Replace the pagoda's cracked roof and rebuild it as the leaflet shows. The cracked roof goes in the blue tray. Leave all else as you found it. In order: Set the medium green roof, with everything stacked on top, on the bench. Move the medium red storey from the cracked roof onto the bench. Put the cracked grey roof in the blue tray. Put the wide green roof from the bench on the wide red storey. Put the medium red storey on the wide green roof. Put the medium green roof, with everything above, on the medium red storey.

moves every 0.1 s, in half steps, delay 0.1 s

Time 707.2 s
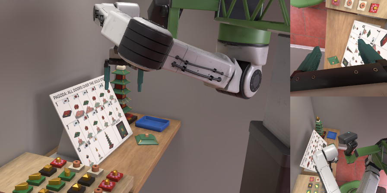C516 R489564502500600500400500496094e504517421

hold
R500496500
R500486500e500486500
R500470500e500470500
R500458500e500460500
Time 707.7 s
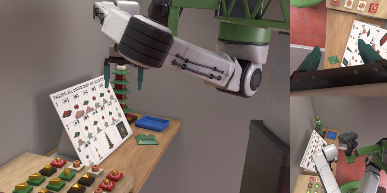C516 R489562502500600500400500496094e504516421

R500450500e500456500
R500450500e500454500
R500452500e500454500
R500456500e500456500
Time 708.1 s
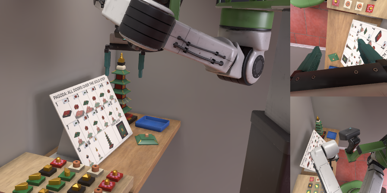C516 R489551502500600500400500496094e505507422

R500456500e500456500
R500458500e500458500
R503460499e500460500
R503458499e500458500
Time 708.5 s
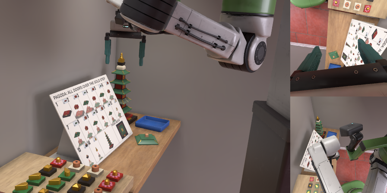C516 R489542502500600500400500496094e505497422

R500454500e500456500
R500456500e500458500
R500464500e500462500
R500476500e499468497
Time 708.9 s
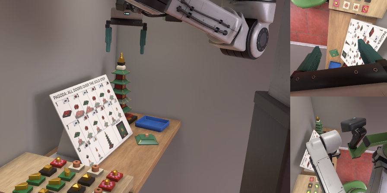C516 R489533502500600500400500496094e505488422

hold
hold
hold
hold
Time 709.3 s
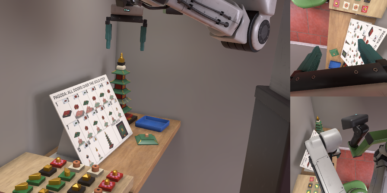C516 R489531502500600500400500496094e504484421

hold
hold
B504497498
B511492495
B518486492
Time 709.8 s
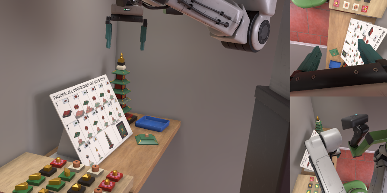C516 R489531502500600500400500496094e505484422

B524481489
B530477486
B535473484
B538470483
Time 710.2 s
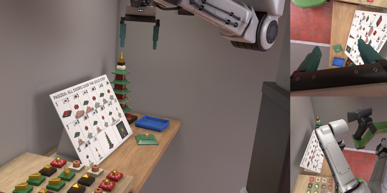C516 R501531516500600500400500500094e514484436

B540468481
B542467481
B541468482
B538470482
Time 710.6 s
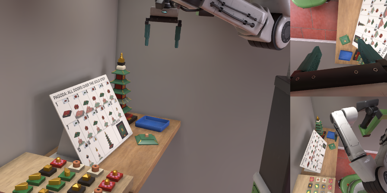C516 R522531539500600500400500505094e529484457

B535473484
B531477486
B525481488
B518486492
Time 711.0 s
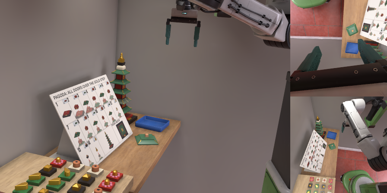C516 R541531557500600500401500510094e544484476

B510492496
hold
hold
hold
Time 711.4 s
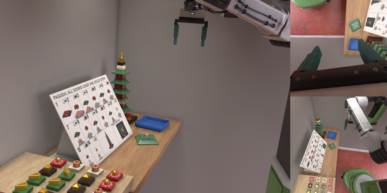C516 R547531563500600500401500512094e549484481

E501500
E514506
E541517
E575531
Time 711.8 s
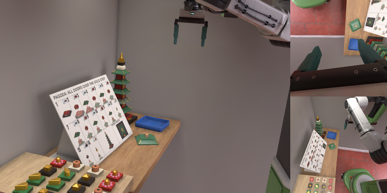C516 R547531563500600500401500512094e549484481

E603543
E615548
E610546
E586536
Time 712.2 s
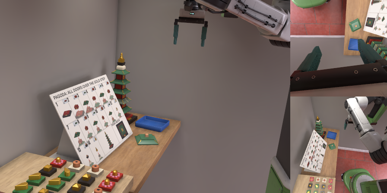C516 R547531563500600500401500512094e549484481

E552522
hold
hold
hold
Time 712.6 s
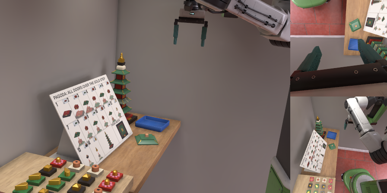C516 R547531563500600500401500512094e549484481

hold
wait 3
R497502503501502502500
R488508508501508504500
R476516515501514507500
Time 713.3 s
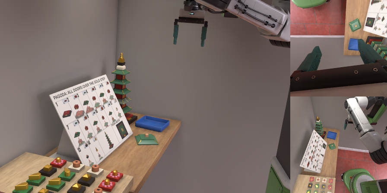C516 R546531563500600500401499512094e549484481

R463524524502520511500e482528518
R454532532502528517500e475540524
R444540540503534521500e475542532
R437546549501540526500e473548536
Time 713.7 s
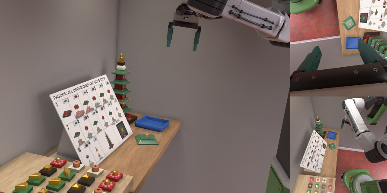C516 R539536568491600502404491527094e545490485

R430552557498544528500e471556543
R428558564495548531500e472560550
R429560568492550533500e475568553
R433562573487550534500e477574559
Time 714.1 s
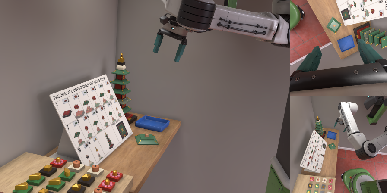C516 R524547580474596506421475556094e539501494

R437564577485550534500e481570564
R444564579480552535500e486570564
R453564577479550537500e493574566
R462560575476546536500e498570562
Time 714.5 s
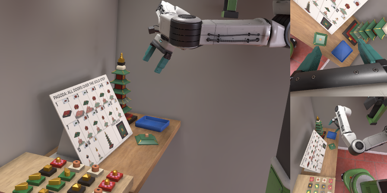C516 R511561596454588509455468583094e535517508

R470558570473544533500e504566563
R478552566472540532500e507562557
R485546560474536531500e510556552
R492540552477532528500e511546543
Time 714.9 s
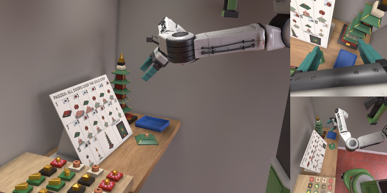C516 R504574611437577511492479597094e535531522

R497532542480526523500e511540535
R500526534483520517500e512534529
R502518524488514513500e510524521
R502510514492510509500e506514513
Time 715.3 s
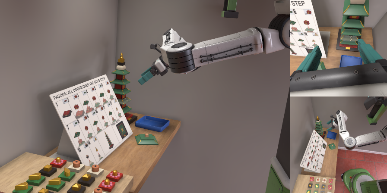C516 R503582621428568513514496599094e538539530

R500504506
hold
hold
hold
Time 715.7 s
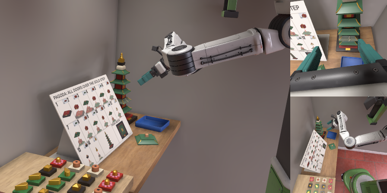C516 R503583623426565514518500598094e539541531

R492506507501504504500
R485514516502508509500
R474526525502512511500
R466530531503516516500
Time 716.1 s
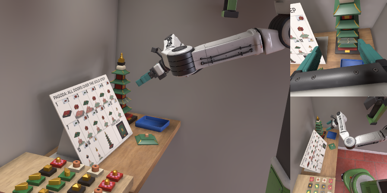C516 R501585625424562517522500598094e539542532

R463532534504518517500
R468530533506518516500
R475524526505514512500
R483516517502510509500
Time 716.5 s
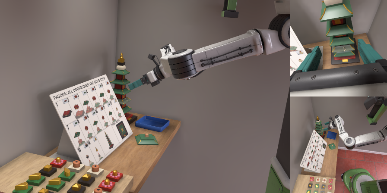C516 R493592632420552528533500594094e540545533

R492508507501506504500
R498502501
hold
hold
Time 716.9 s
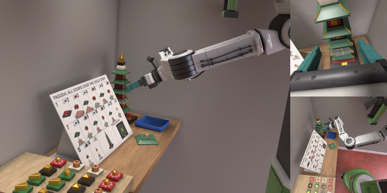C516 R492593634419550532537501593094e540546533

hold
R487504506
R471510512
R458514515
R452514518
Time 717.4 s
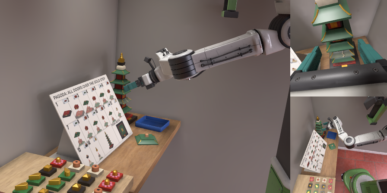C516 R487595635419550531537500593094e540545535

R452516520
R455516518
R466516513
R478514508
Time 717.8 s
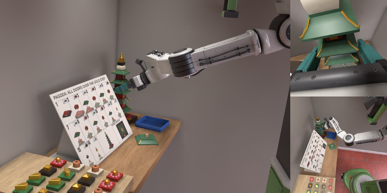C516 R477599639419550531537501593094e541545541

R490508503
hold
R500498500
R500498500501500502476
hold
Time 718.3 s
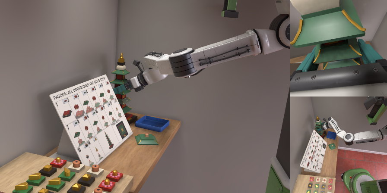C516 R475600640419550532537501593094e542545544

hold
hold
hold
hold
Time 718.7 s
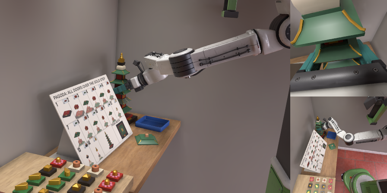C516 R475600640419549532537500593084e542545544

hold
R500490500
R500480500
R500474500
R500476500
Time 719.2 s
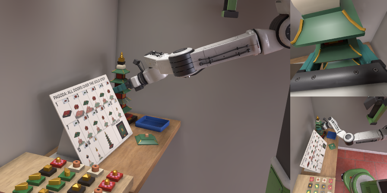C516 R475599640419549532537500593083e541545543

R500482500
hold
hold
hold
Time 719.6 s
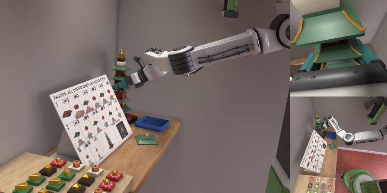C516 R475595640419549532537500593083e540543543

R504488499500498500500
R510476499502494499500
R520472496502488499500
R532476494500484500500
R540476495498478501500
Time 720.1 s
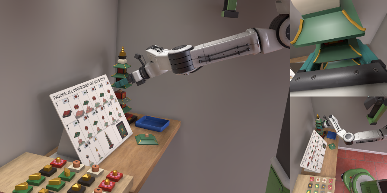C516 R477592640418550528532499595083e540542543

R543476492498474501500
R538480489500476500500
R530486485500478500500
R526490478500480500500
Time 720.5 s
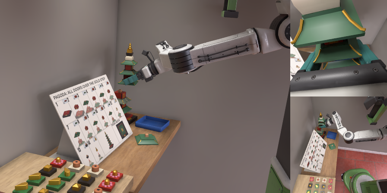C516 R485588638415550516518500598083e541542547

R525492468500482500500
R525498447500482500500
R525506428498484501500
R518514413498486501500
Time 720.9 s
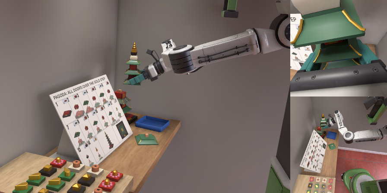C516 R491586631414550503503499600083e541543546

R510520404500484500500
R509524400500484500500
R509524403500484500500
R508522401500484500500
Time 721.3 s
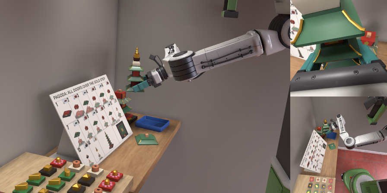C516 R494590611414550493492499600083e541547532

R508524401497484500500
R508524401497484500500
R509524403500484500500
R508522401500484500500
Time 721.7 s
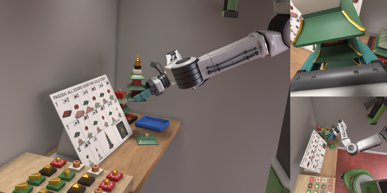C516 R496595590415550483480500598083e543550517

R509522403500484500500
R507524404500484500500
R507526404500484500500
R506530405500484500500
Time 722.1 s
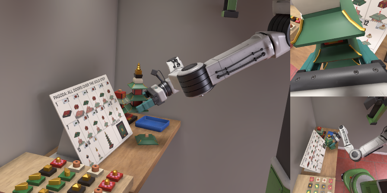C516 R498600569417550474469499595083e547552502

R503534408499486498500
R501540412499492498500
R498544415
R496550419
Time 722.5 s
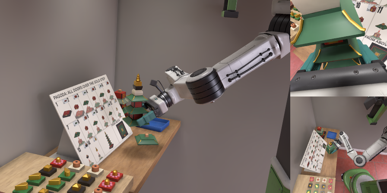C516 R498607552420550466461500592083e554553489

R493554421
R493556424e538508455
R493554424
R495552430
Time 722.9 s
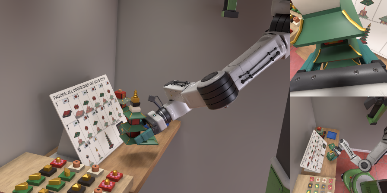C516 R497620532421550466460500592083e561554478

R494548437
R495546454
R497542471
R500536487
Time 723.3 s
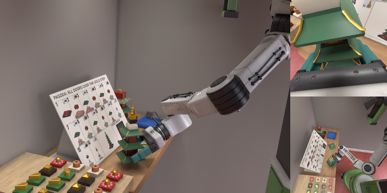C516 R496630520421550466460500592083e566555473

R500526494
R502516499
hold
R500504500
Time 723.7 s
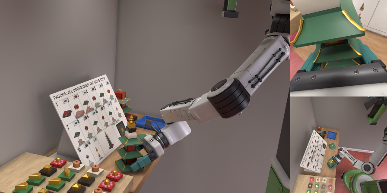C516 R496637517421550466460500592083e567557474

R500504500
hold
R501502502500500500511
hold
hold
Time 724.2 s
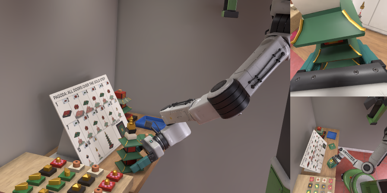C516 R495638517421550466460500592083e567558474

R501504502500500500500
hold
hold
hold
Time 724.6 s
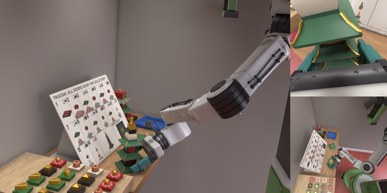C516 R495638518420550466461500592094e567558475

hold
R515492503
R532480510
R552472521e512502487
R569472531500500500474e516508491
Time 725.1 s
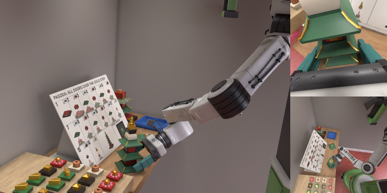C516 R499636519420550466460500592094e568558473

R568470542500500497500
R553468552502500496500
R521466571502498493500
R493462587503498492500e469516550
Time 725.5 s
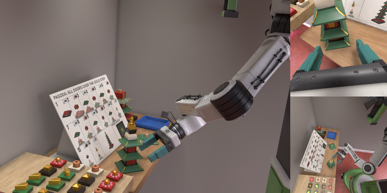C516 R511631526421551466461500592087e569559473

R478460595503502492500e466514558
R478458595505504490500e463508561
R477458596504510489500e461500559
R477460599504516489500
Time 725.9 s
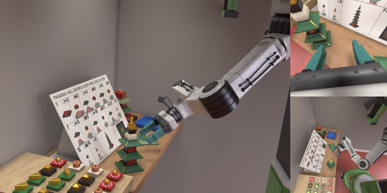C516 R509621547425558468461500592068e562561485

R477458599504522489500
R477456599505524488500
R477454599505528488500
R475454600502530487500
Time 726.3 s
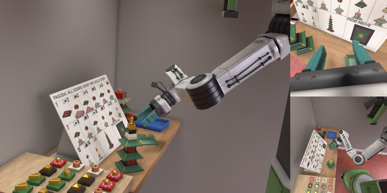C516 R504612568427565481475500597068e553558497

R474452602502530487500
R472450600502530487500
R471452598502532487500
R470458600501532489500
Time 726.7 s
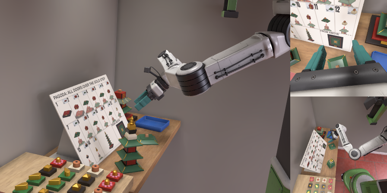C516 R499602590431572497497500600068e545551508

R465464601501530489500
R461472602499530490500
R457482600499528490500
R454490600498524491500
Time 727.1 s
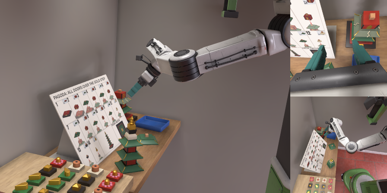C516 R491594612439578512519500598068e539543522

R452494594499522493500
R454496584499518496500
R464500562500510497500
R475500542
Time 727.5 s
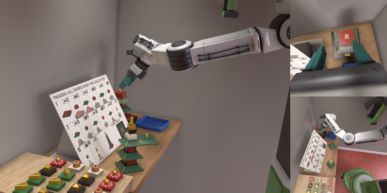C516 R481593632446582520535500594068e538538542

R484500519
hold
hold
hold
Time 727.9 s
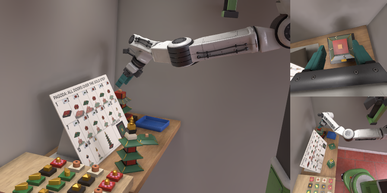C516 R478593638447582521536499593068e539536549

R497514500500500500489
R493530504
R490542506498500501500
R490544506
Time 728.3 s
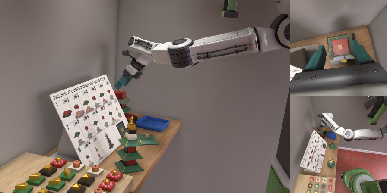C516 R477596639447582521536499593064e540538550

R493540504
R494528502
R496512501
hold
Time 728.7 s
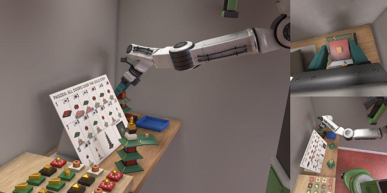C516 R476604639447582521536500593057e542541554

R500500500
R500500500500500500475
hold
hold
hold
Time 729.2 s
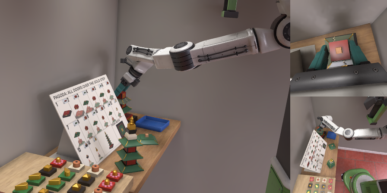C516 R475605640447582521536500593051e543541554

hold
hold
R500498500
R500490500
R500480500
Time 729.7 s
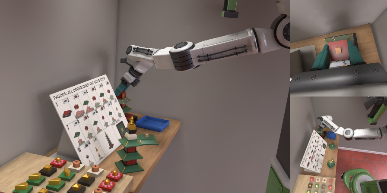C516 R475605640447582521536500593045e542541554

R500474500
R502476499
R500484500
R500494500
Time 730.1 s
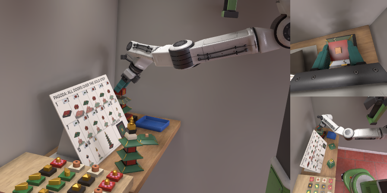C516 R475600640446582521536500593045e542539553

hold
hold
R506486495500496500500
R512470487500492500500
R523460472500482500500
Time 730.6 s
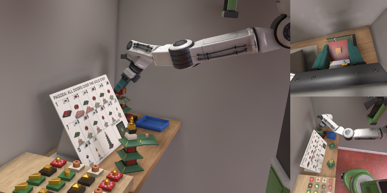C516 R475600640447582520536500593045e541538553

R537462458500472500500
R546470450500468500500
R550478444499472498500
R558492435499484498500
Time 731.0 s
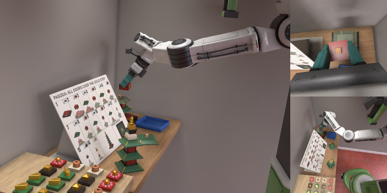C516 R482592633444582513521500598045e539537545

R564504424497496500500e496516419
R567518419497504500500e501520409
R565528418499506498500e509526408
R556536415e516530408
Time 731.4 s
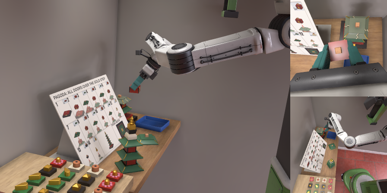C516 R496591616443582507513500599045e538540529

R548540412499502498500
R534546408499498498500
R522552405500492500500
R510554407500488500500
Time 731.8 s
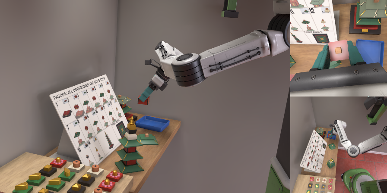C516 R506600597443582508514500599045e543547509

R503556408499488498500
R497556408499488498500
R494556407500490500500
R496556406500490500500
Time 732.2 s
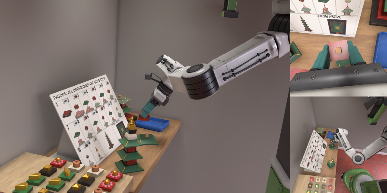C516 R507612577443582503506500600045e550552494

R497556408500488500500
R497552413500488500500e547518447
R496550422500490500500
R497548444500494500500
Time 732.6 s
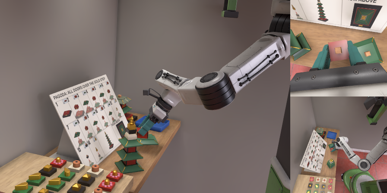C516 R506622560442582499499500600045e560555480

R500546469499496498500
R500540487
R499530496500500500523
R500518500
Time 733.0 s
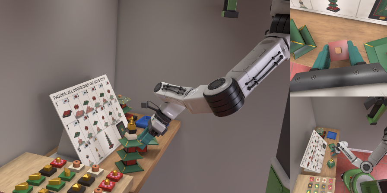C516 R505634550443582496494501600045e565558477

hold
hold
hold
hold
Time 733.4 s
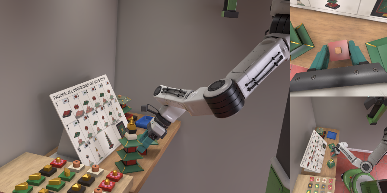C516 R505636550443582496495501600057e565559478

hold
hold
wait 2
R507480499
R511458501500500500472
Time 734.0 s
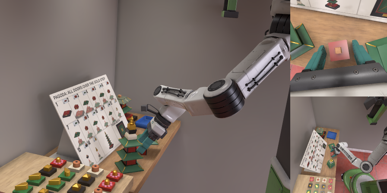C516 R505636550443582496495500600068e565559478

R502438509e491478492
R487424522500502500500e480474501
R466418534
R451422544500498500500
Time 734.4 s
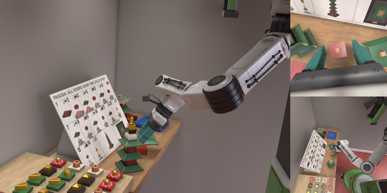C516 R506626551443582497495500600068e563554476

R450432564
R455442580
R465458591
R471468598
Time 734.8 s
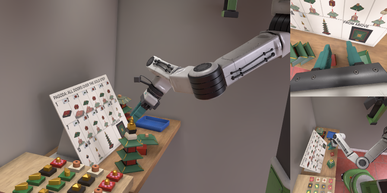C516 R496609565443582496494500600040e551548488

R478476603501502502500
R479478605501508502500
R479480608501516502500
R480482609500522500500
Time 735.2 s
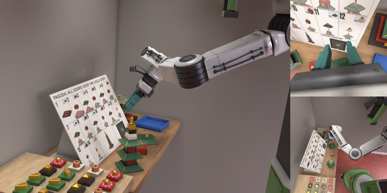C516 R490603587443582498497500600040e542545507

R480482609500528500500
R480480609501530502500
R477480609501532502500
R476482607501530502500
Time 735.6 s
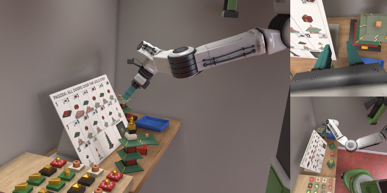C516 R486600608444582507512500599040e539541525

R474482602501526502500
R476484592501522502500
R480486569501514502500
R485490544
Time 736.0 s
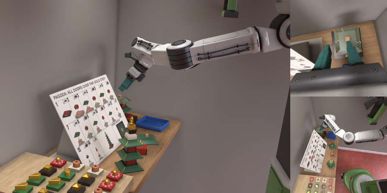C516 R481596630446582518532500595040e539537543

R491494521
R497498505
hold
hold
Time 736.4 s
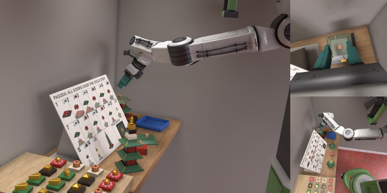C516 R479595639446582521536500593040e539536550

R494514500500500500485
R490530503
R488542505500502500500
R487544503
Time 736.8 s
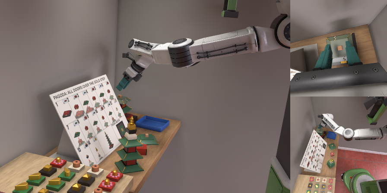C516 R477598639446582521536500593037e540537551

R489540502
R491528502
R496512501
R498504501
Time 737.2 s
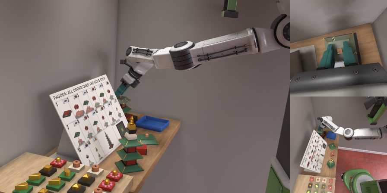C516 R475606640447582521537500593025e542540555

R500500500
R500498500500500500475
hold
hold
hold
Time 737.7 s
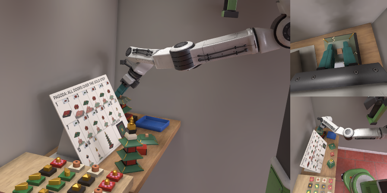C516 R475607640446582521537500593025e543540555

hold
hold
hold
R500490500
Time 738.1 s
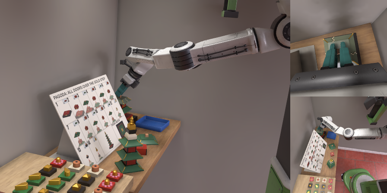C516 R475607640446582521537500593013e543540555

R500480500
R500474500
R502476499
R500484500
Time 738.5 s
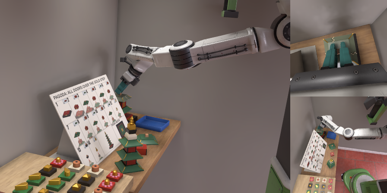C516 R475604640446582521537500593013e542539554

R500494500
hold
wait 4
R501498502
hold
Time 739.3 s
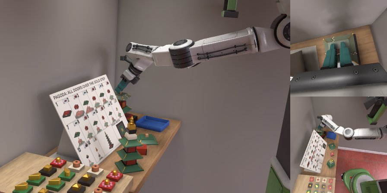C516 R475602640446582521537500593013e542539554

hold
hold
R505482496
R512466492500502500500
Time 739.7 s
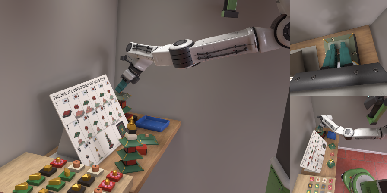C516 R475602640447582521537500593013e542538554

R534462481500504500500e484488453
R559472471500504500500
R578492462
R588514459
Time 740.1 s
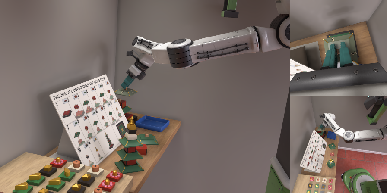C516 R482595636446581522539500592013e539537545

R592526460
R592532463499502498500
R592534463
R592536466
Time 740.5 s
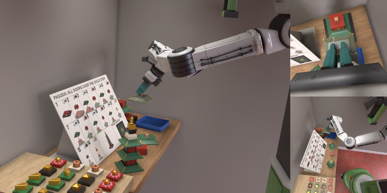C516 R504600627447582523540500592013e539543532

R591540474500500500500
R590546486
R578548499
R557550509
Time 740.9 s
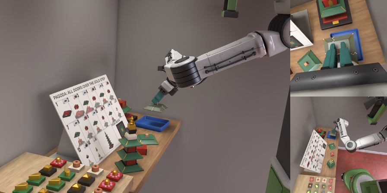C516 R523609623447582523540500592013e543551526

R533546508
R514538504
R504520502500502500500
hold
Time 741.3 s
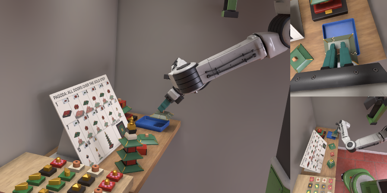C516 R529618624447582523540500592013e546556529

hold
hold
R485504507
R469512516
R459522522501500502500
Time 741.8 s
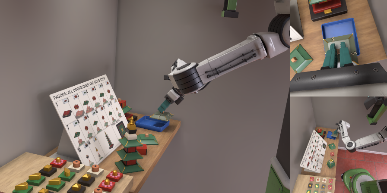C516 R528619625447582523541500591013e546556530

R457530524
R467538517
R484540509
R494538502
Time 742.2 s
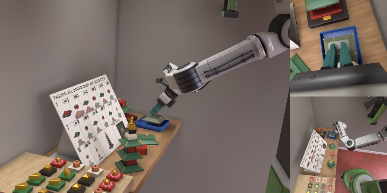C516 R520626629447581523541500591013e547557534

R497530500500500500527
R500518500
hold
hold
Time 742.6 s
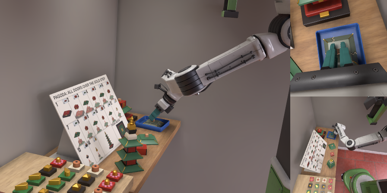C516 R519632629447581523541500591013e548560536

hold
hold
hold
hold
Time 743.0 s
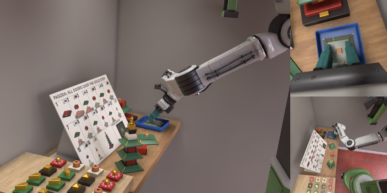C516 R519632630447581523541500591035e548560536

hold
hold
R506482498
R509464492500498500500
R510454478500494500500
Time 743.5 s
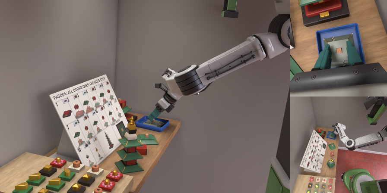C516 R519630629447581524541500591040e548559535

R507456459500488500500
R498470433500478500500
R490488414500468500500
R486498407500464500500
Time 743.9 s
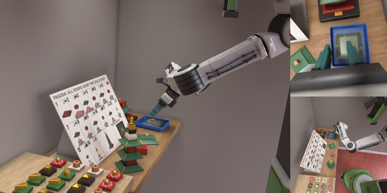C516 R520622618444581517529500596040e546557528

R486498404499464498500
R486498404499464498500
R487498405499466498500
R490498411499468498500
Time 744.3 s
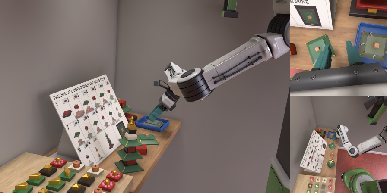C516 R517622598442582502503499600040e548559516

R489498420500470500500
R490500440500476500500
R495500460499484498500
R499500480
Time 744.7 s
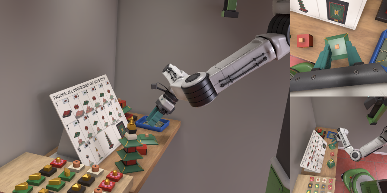C516 R515621584443582492485499599040e551560506

hold
hold
hold
R494512500500500500485
R490528498
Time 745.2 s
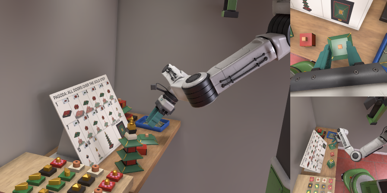C516 R515621581444582490482500598040e552560504

R487542498
R486546499
R489540499
R493528498
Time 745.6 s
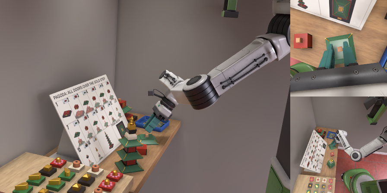C516 R512630581444582489482500598025e553563506

R496514498
hold
hold
R500498500498500501475
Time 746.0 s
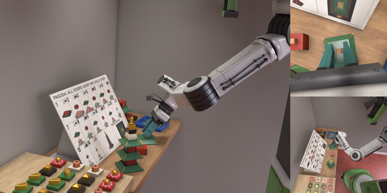C516 R511633580444582490482500598025e554564506

hold
hold
hold
hold
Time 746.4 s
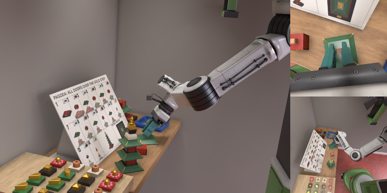C516 R511633580443582489482501598014e554564506

hold
R500498500
R500490500
R500480500
R500476500e499498493
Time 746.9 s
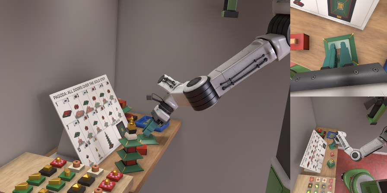C516 R511633580443582489482501598013e553563506

R502476499
hold
R500494500
hold
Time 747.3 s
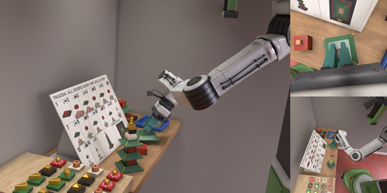C516 R511628580443582489482500598013e553563505

hold
R498482507501502502500
R493464516501508502500
R486446539500516500500
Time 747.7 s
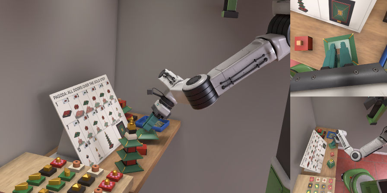C516 R511626582443582490483500599013e553562505

R480434559500526500500
R476426570500530500500
R476422573501532502500
R474422575501530502500
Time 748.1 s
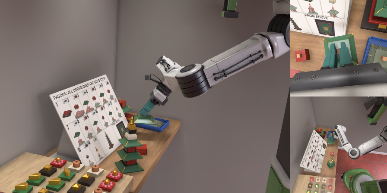C516 R506612594442581501502500600013e546554510

R473424576500528500500
R471430577500530500500
R470436581501530502500
R459452585501520502500
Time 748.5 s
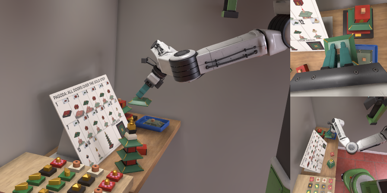C516 R500596611444581514524500597013e540544519

R454470587503510500500
R458486586503510500500
R466498577501514502500
R478514551
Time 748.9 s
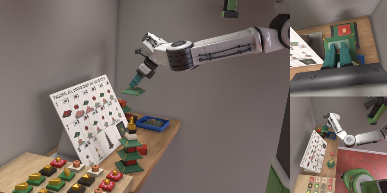C516 R491591629446581520534499594013e537538534

R490526522
R498522504
R500508500
hold
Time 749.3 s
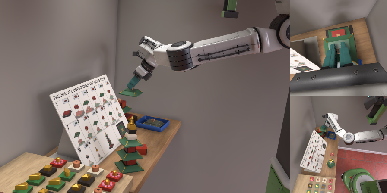C516 R489595634445581522536499593013e539539541

hold
R487502503
R472506511
R456510516
R446514520498500501500
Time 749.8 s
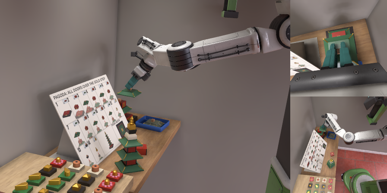C516 R486595635446581522536499593013e539539543

R450520519
R462526517
R478526508
R491522502
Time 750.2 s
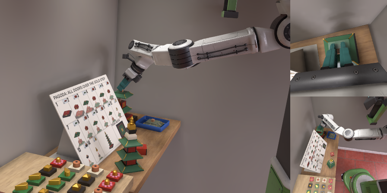C516 R476600639445581521536500593013e541538552

R497514500
R500508500
R501504502
R500504500
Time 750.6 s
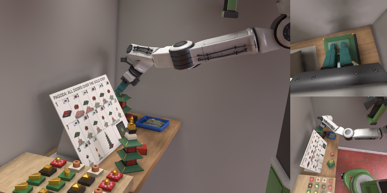C516 R475604640445581521536500593013e542540554

hold
hold
hold
R500502500
R500508500
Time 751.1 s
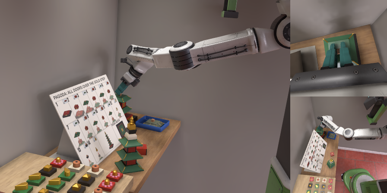C516 R475604640445581521536500593013e542540554

R500510500
R500508500500500500527
R502504499
R502502499
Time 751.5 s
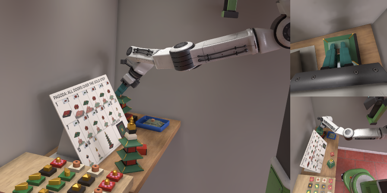C516 R475606640445581521536500593013e543541555

hold
hold
hold
hold
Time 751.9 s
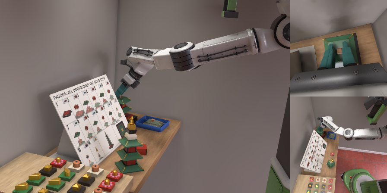C516 R475607640445581521536500593027e543541554

hold
hold
hold
R504482499
R512464492500500500528
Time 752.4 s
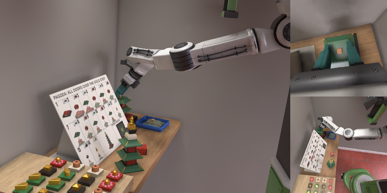C516 R475607640445581521536500593040e543541554

R520456475500498500500
R529460454500494500500
R538478431500490500500e485500418
R541500412500488500500
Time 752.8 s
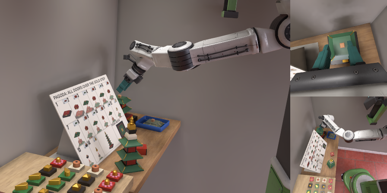C516 R478600636445581521535500594044e540540545

R540514402499488498500
R539518401499486498500
R537522402500484497500
R535526402500480497500
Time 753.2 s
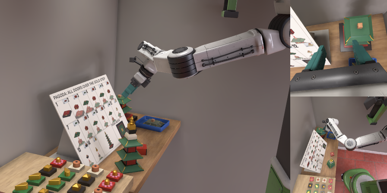C516 R487599618443581516527500596068e539543525

R530530400499478498500
R529534402499478498500
R527536403499478498500
R529538404499478498500
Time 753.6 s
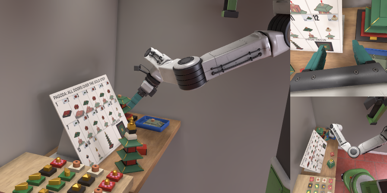C516 R494605597442581508513500599068e544549508

R530538406499484498500
R532538405499490498500
R533538406499492498500
R531538410500494500500
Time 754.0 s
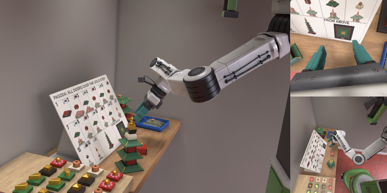C516 R500613576442582500500500600068e552554493

R531538416500494500500
R529534423
R522526442499496498500
R513516460
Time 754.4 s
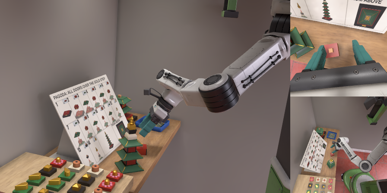C516 R507621557442582498496500600068e562556478

R507508481
hold
hold
hold
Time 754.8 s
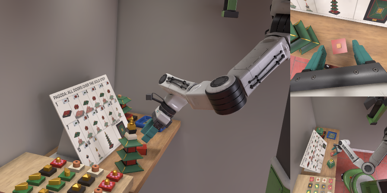C516 R509624550443582497494500600068e565555474

R496514498500500500489
R490528498
R487542498
R486546499e508522512
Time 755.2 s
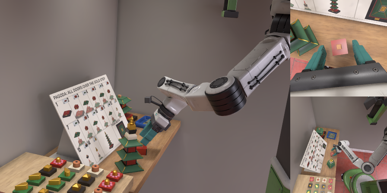C516 R508628550443582497494500600068e565556475

R487538498
R492526499
R496514498
hold
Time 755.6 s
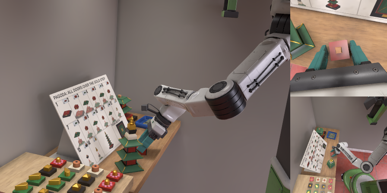C516 R506636550443582497494500600057e566560477

R500500500
R500500500500500500475
hold
R500498500
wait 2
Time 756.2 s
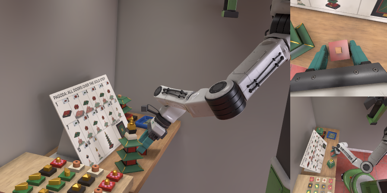C516 R506636550443582497494500600056e566560477

R500500500
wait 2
R500498500
R500490500
R500480500
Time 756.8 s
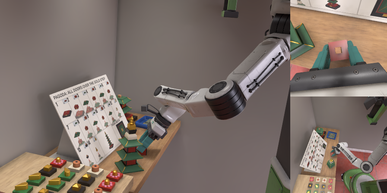C516 R506636550443582497494500600045e566560477

R500476500
R500478500
R500486500
hold
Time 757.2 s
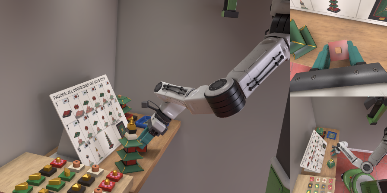C516 R506632550443582497494500600045e565558476

hold
hold
R499484511500502500500
R498470525500506500500
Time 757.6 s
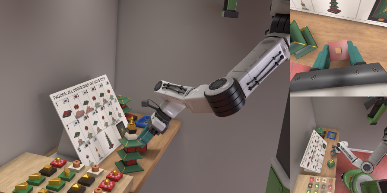C516 R505631550443582497494500600045e565557476

R499464551500512500500
R498462575500516500500e466494540
R494458592500516500500e459494554
R490456596500514500500e454490563
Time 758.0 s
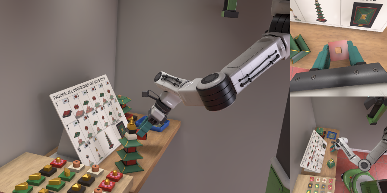C516 R505623563443582502504500600045e560555481

R484454595e453488572
R481454595
R479452592501498502500
R477452590501496502500
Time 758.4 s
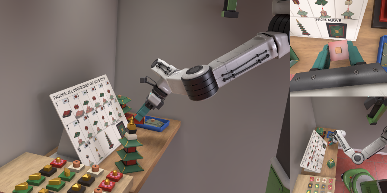C516 R501613583443582504508500600045e549553497

R476454592500494500500
R473456592500496500500
R470456591501496502500
R466460590
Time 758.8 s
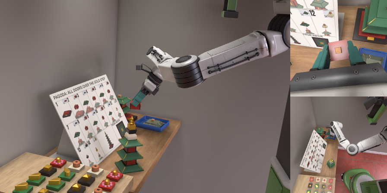C516 R496604603443582502504500600045e542548517

R460468592500512500500
R450474593500526500500
R443480591501532502500
R444484588501532502500
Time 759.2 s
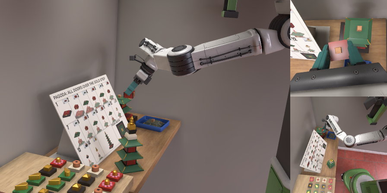C516 R486597623444582508515501599045e539542535

R446494578501532502500
R454502566501528502500
R470518539501516502500
R486526517501506502500
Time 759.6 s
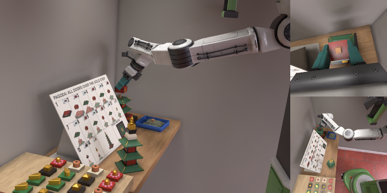C516 R477597637446582519534501594045e540538550

R494520502501502502500
hold
hold
hold
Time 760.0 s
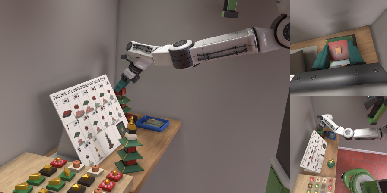C516 R475600640446582521536500593045e542539553

R500502500
R500504500
R501504502
R501504502
hold
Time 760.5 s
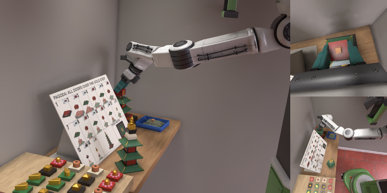C516 R475601640446582521536500593045e542539553

R500502500
R500502500
R500506500
R500508500
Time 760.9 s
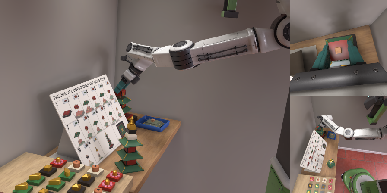C516 R475602640446582521536500593045e542540554

R500510500
R502508499
R500508500
R500506500
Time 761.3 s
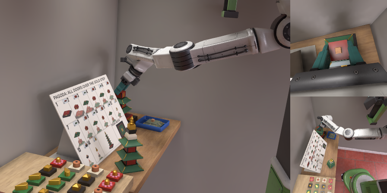C516 R475604640446582521536500593045e542541554

hold
hold
R500500500502500499523
hold
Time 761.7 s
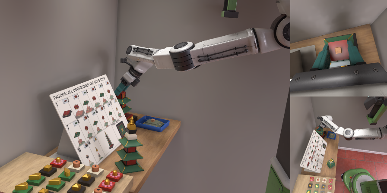C516 R475605640446582521536500593045e543541555

hold
hold
hold
hold
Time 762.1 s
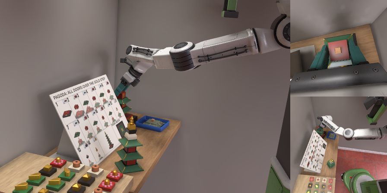C516 R475605640447582521536500593052e543541554

hold
hold
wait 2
R506482498
R512462492500500500526
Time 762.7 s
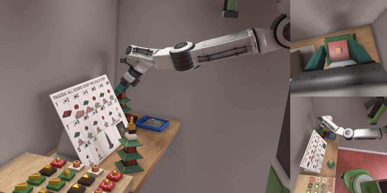C516 R475605640447582521536499593068e543541554

R520450475500496503500
R529450454500492506500
R535460430e481494413
R539474414501496502500
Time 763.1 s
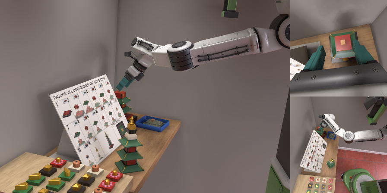C516 R480594633444580520533500594077e540539545

R542484404501492502500
R543488403501486504500
R546490403502482509500
R550492405501480510500
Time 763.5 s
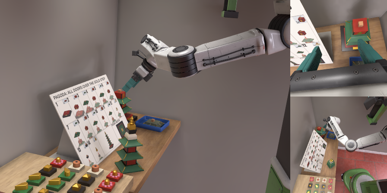C516 R489591613440578517527500596094e538541523

R553498408501478510500
R554504409501478510500
R557514409500476513500
R552522410500476513500
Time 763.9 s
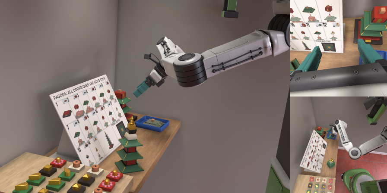C516 R501590593432573508511500599094e542545507

R543534408499476511500
R530542406498476513500
R520552407498476513500
R511556409498476513500
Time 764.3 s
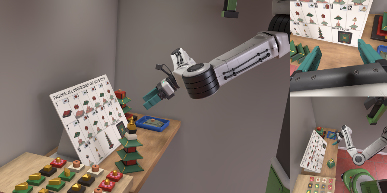C516 R509598574425566496494500600094e549551494

R506558408498476513500
R504558410498478513500e543526458
R504558410496478511500
R505560411498480510500
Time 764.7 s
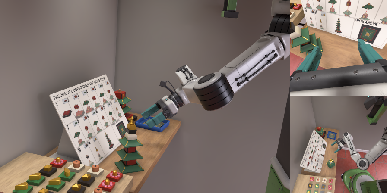C516 R510611554421558482477500597094e558556484

R504560412498482510500
R504558412497484508500e540516466
R505554417495484507500
R506550424497488505500
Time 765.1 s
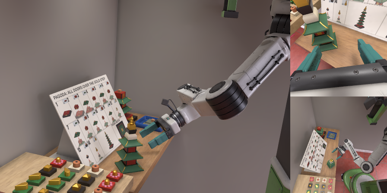C516 R511624535420552470465500594094e567559476

R504538444498494504500
R502526462
R502514480
hold
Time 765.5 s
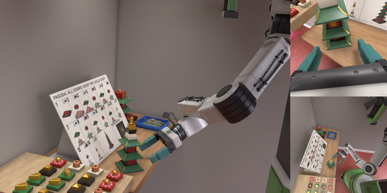C516 R512631524420550466461500592094e571560472

hold
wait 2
R485502495
R471508488500498500500
R459512483e498500501
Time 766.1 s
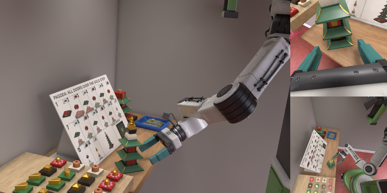C516 R511632523420550466461500592094e571560471

R453514479e498498501
R452514478e494496502
R455514481e491496505
R466514485502500499500e494500505
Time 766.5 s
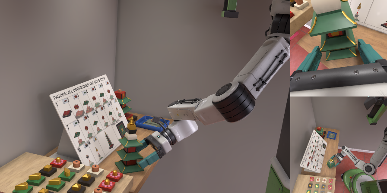C516 R501635519421550465460500592094e570559472

R478514490
R489510496
R496506498
hold
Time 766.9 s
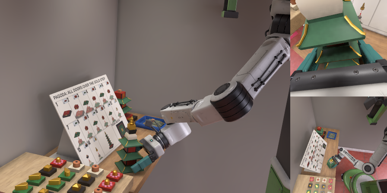C516 R496638517421550465460500592094e569560473

R500502500
R501502502500500500476
hold
hold
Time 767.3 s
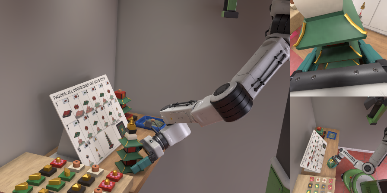C516 R495638517421550465460500592094e569560473

hold
hold
hold
R500498500
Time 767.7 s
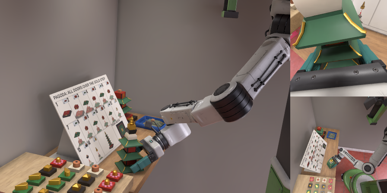C516 R496638517421550465460500592084e569560473

R500490500
R500480500
R499474498
R500476500
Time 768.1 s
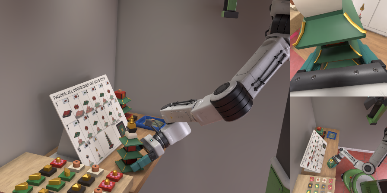C516 R496636517421551466460500592083e569559473

R500484500
hold
hold
hold
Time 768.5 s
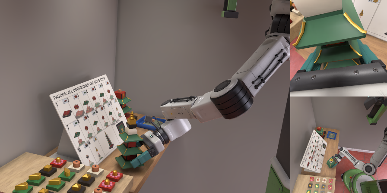C516 R495633517421551465460500592083e569557472

R500486506498502501500
R499472511498504501500
R497462527500510500500
R494458542500518500500
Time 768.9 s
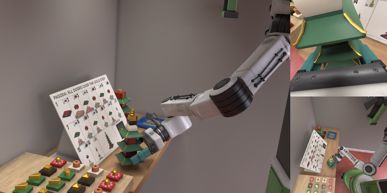C516 R495630518420550466461500592083e568556471

R491448557500524500500
R489440567500528500500e477464498
R489436573500532500500
R490438574501532502500
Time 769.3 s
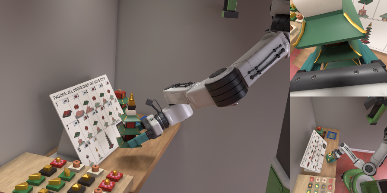C516 R493620530416550480477500597083e563549471

R490436574501532502500
R491436576500532500500
R491434576500532500500
R491436576500532500500
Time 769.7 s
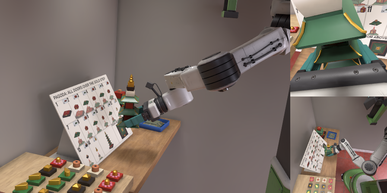C516 R491605548414550503504500600083e557538472

R494438576500532500500e475450514
R497442579500532500500
R501448584501528502500
R504458588501524502500
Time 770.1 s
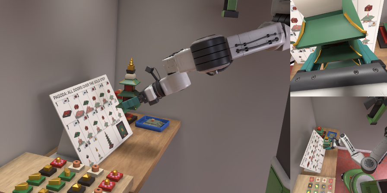C516 R490592565417550523527501596083e551527475

R511470590500512500500
R516482589500498500500
R519494589500492500500
R516500589501492502500
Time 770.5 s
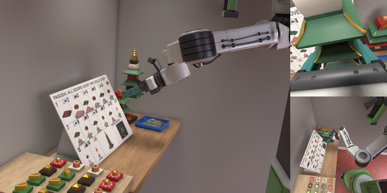C516 R493587584418550528532500595083e543524488

R507502589501492502500
R499504591500494500500
R486504591500500500500
R475504590500504500500
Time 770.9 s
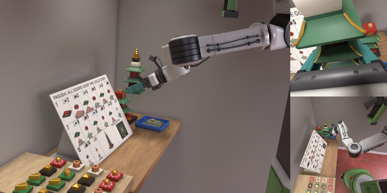C516 R493588604417550524528500596083e537530508

R465504585501506502500
R458504583501508502500
R455502580500508500500
R454502579500506500500
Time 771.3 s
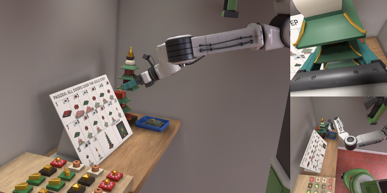C516 R485589623418550527532500595083e535531526

R459502569501506502500
R466502558501506502500
R473508542
R482516528
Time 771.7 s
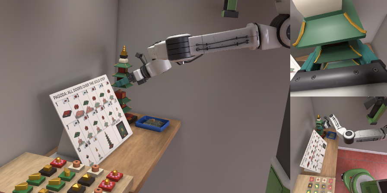C516 R477591637419550530535500594083e536531540

R489522515501502502500
R495522507
R497516500
hold
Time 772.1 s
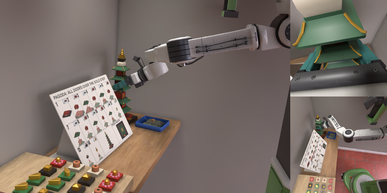C516 R475596640419550531536500593083e538534545

hold
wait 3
R499496498
hold
hold
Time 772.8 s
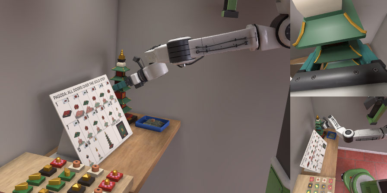C516 R475596640419550531536500593083e538534546

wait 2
R503500500
R503504500
hold
R500502500
R500502500
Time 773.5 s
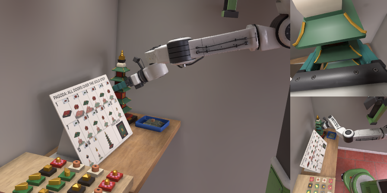C516 R475596640419550531536500593083e538535546

R502504499
R502506499
R500508500
R500508500
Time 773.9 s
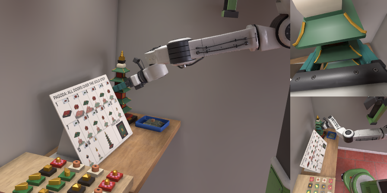C516 R475597640419550531536500593083e538536546

R502506499
R502504499
R500504500
hold
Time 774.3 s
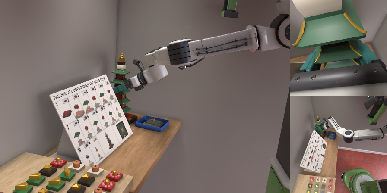C516 R475599640419550531536500593083e539537546

hold
R500498500500500500511
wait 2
R500498500500500500500
hold
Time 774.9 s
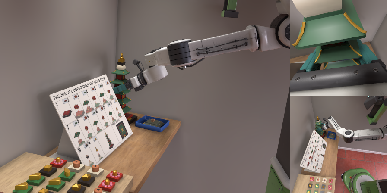C516 R475600640419550531536500593083e539537546

hold
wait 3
R502500499
R502502499
hold
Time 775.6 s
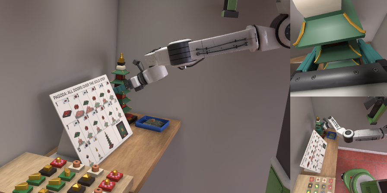C516 R475600640419550531536500593094e539537546

hold
hold
R510488497
R520478493
R537476484
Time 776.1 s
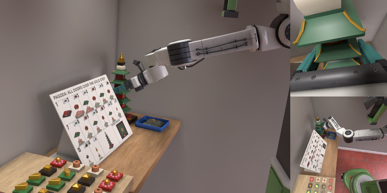C516 R475600640419550531536500593094e539536546

R553480479
R563478475
R563476475
R554466477
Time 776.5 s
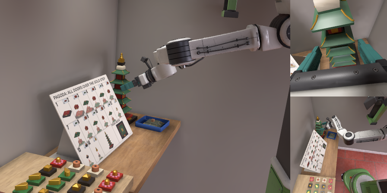C516 R486594636419550532536500593094e537535539

R542458485
R526460491
R515470495
R505484496
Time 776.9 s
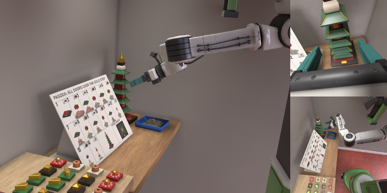C516 R496587632419550532536500593094e536531534

R502494499
hold
hold
hold
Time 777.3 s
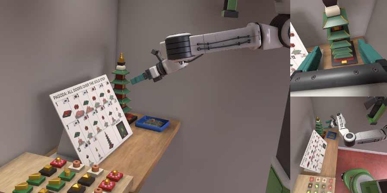C516 R496584632419550531536500593094e535530534

hold
hold
hold
hold
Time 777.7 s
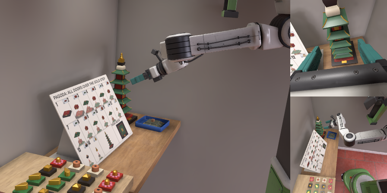C516 R496584632419550531536500593094e535530534

hold
hold
hold
hold
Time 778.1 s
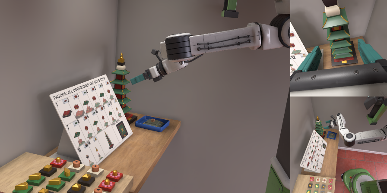C516 R496584632419550531536500593094e535530534

done
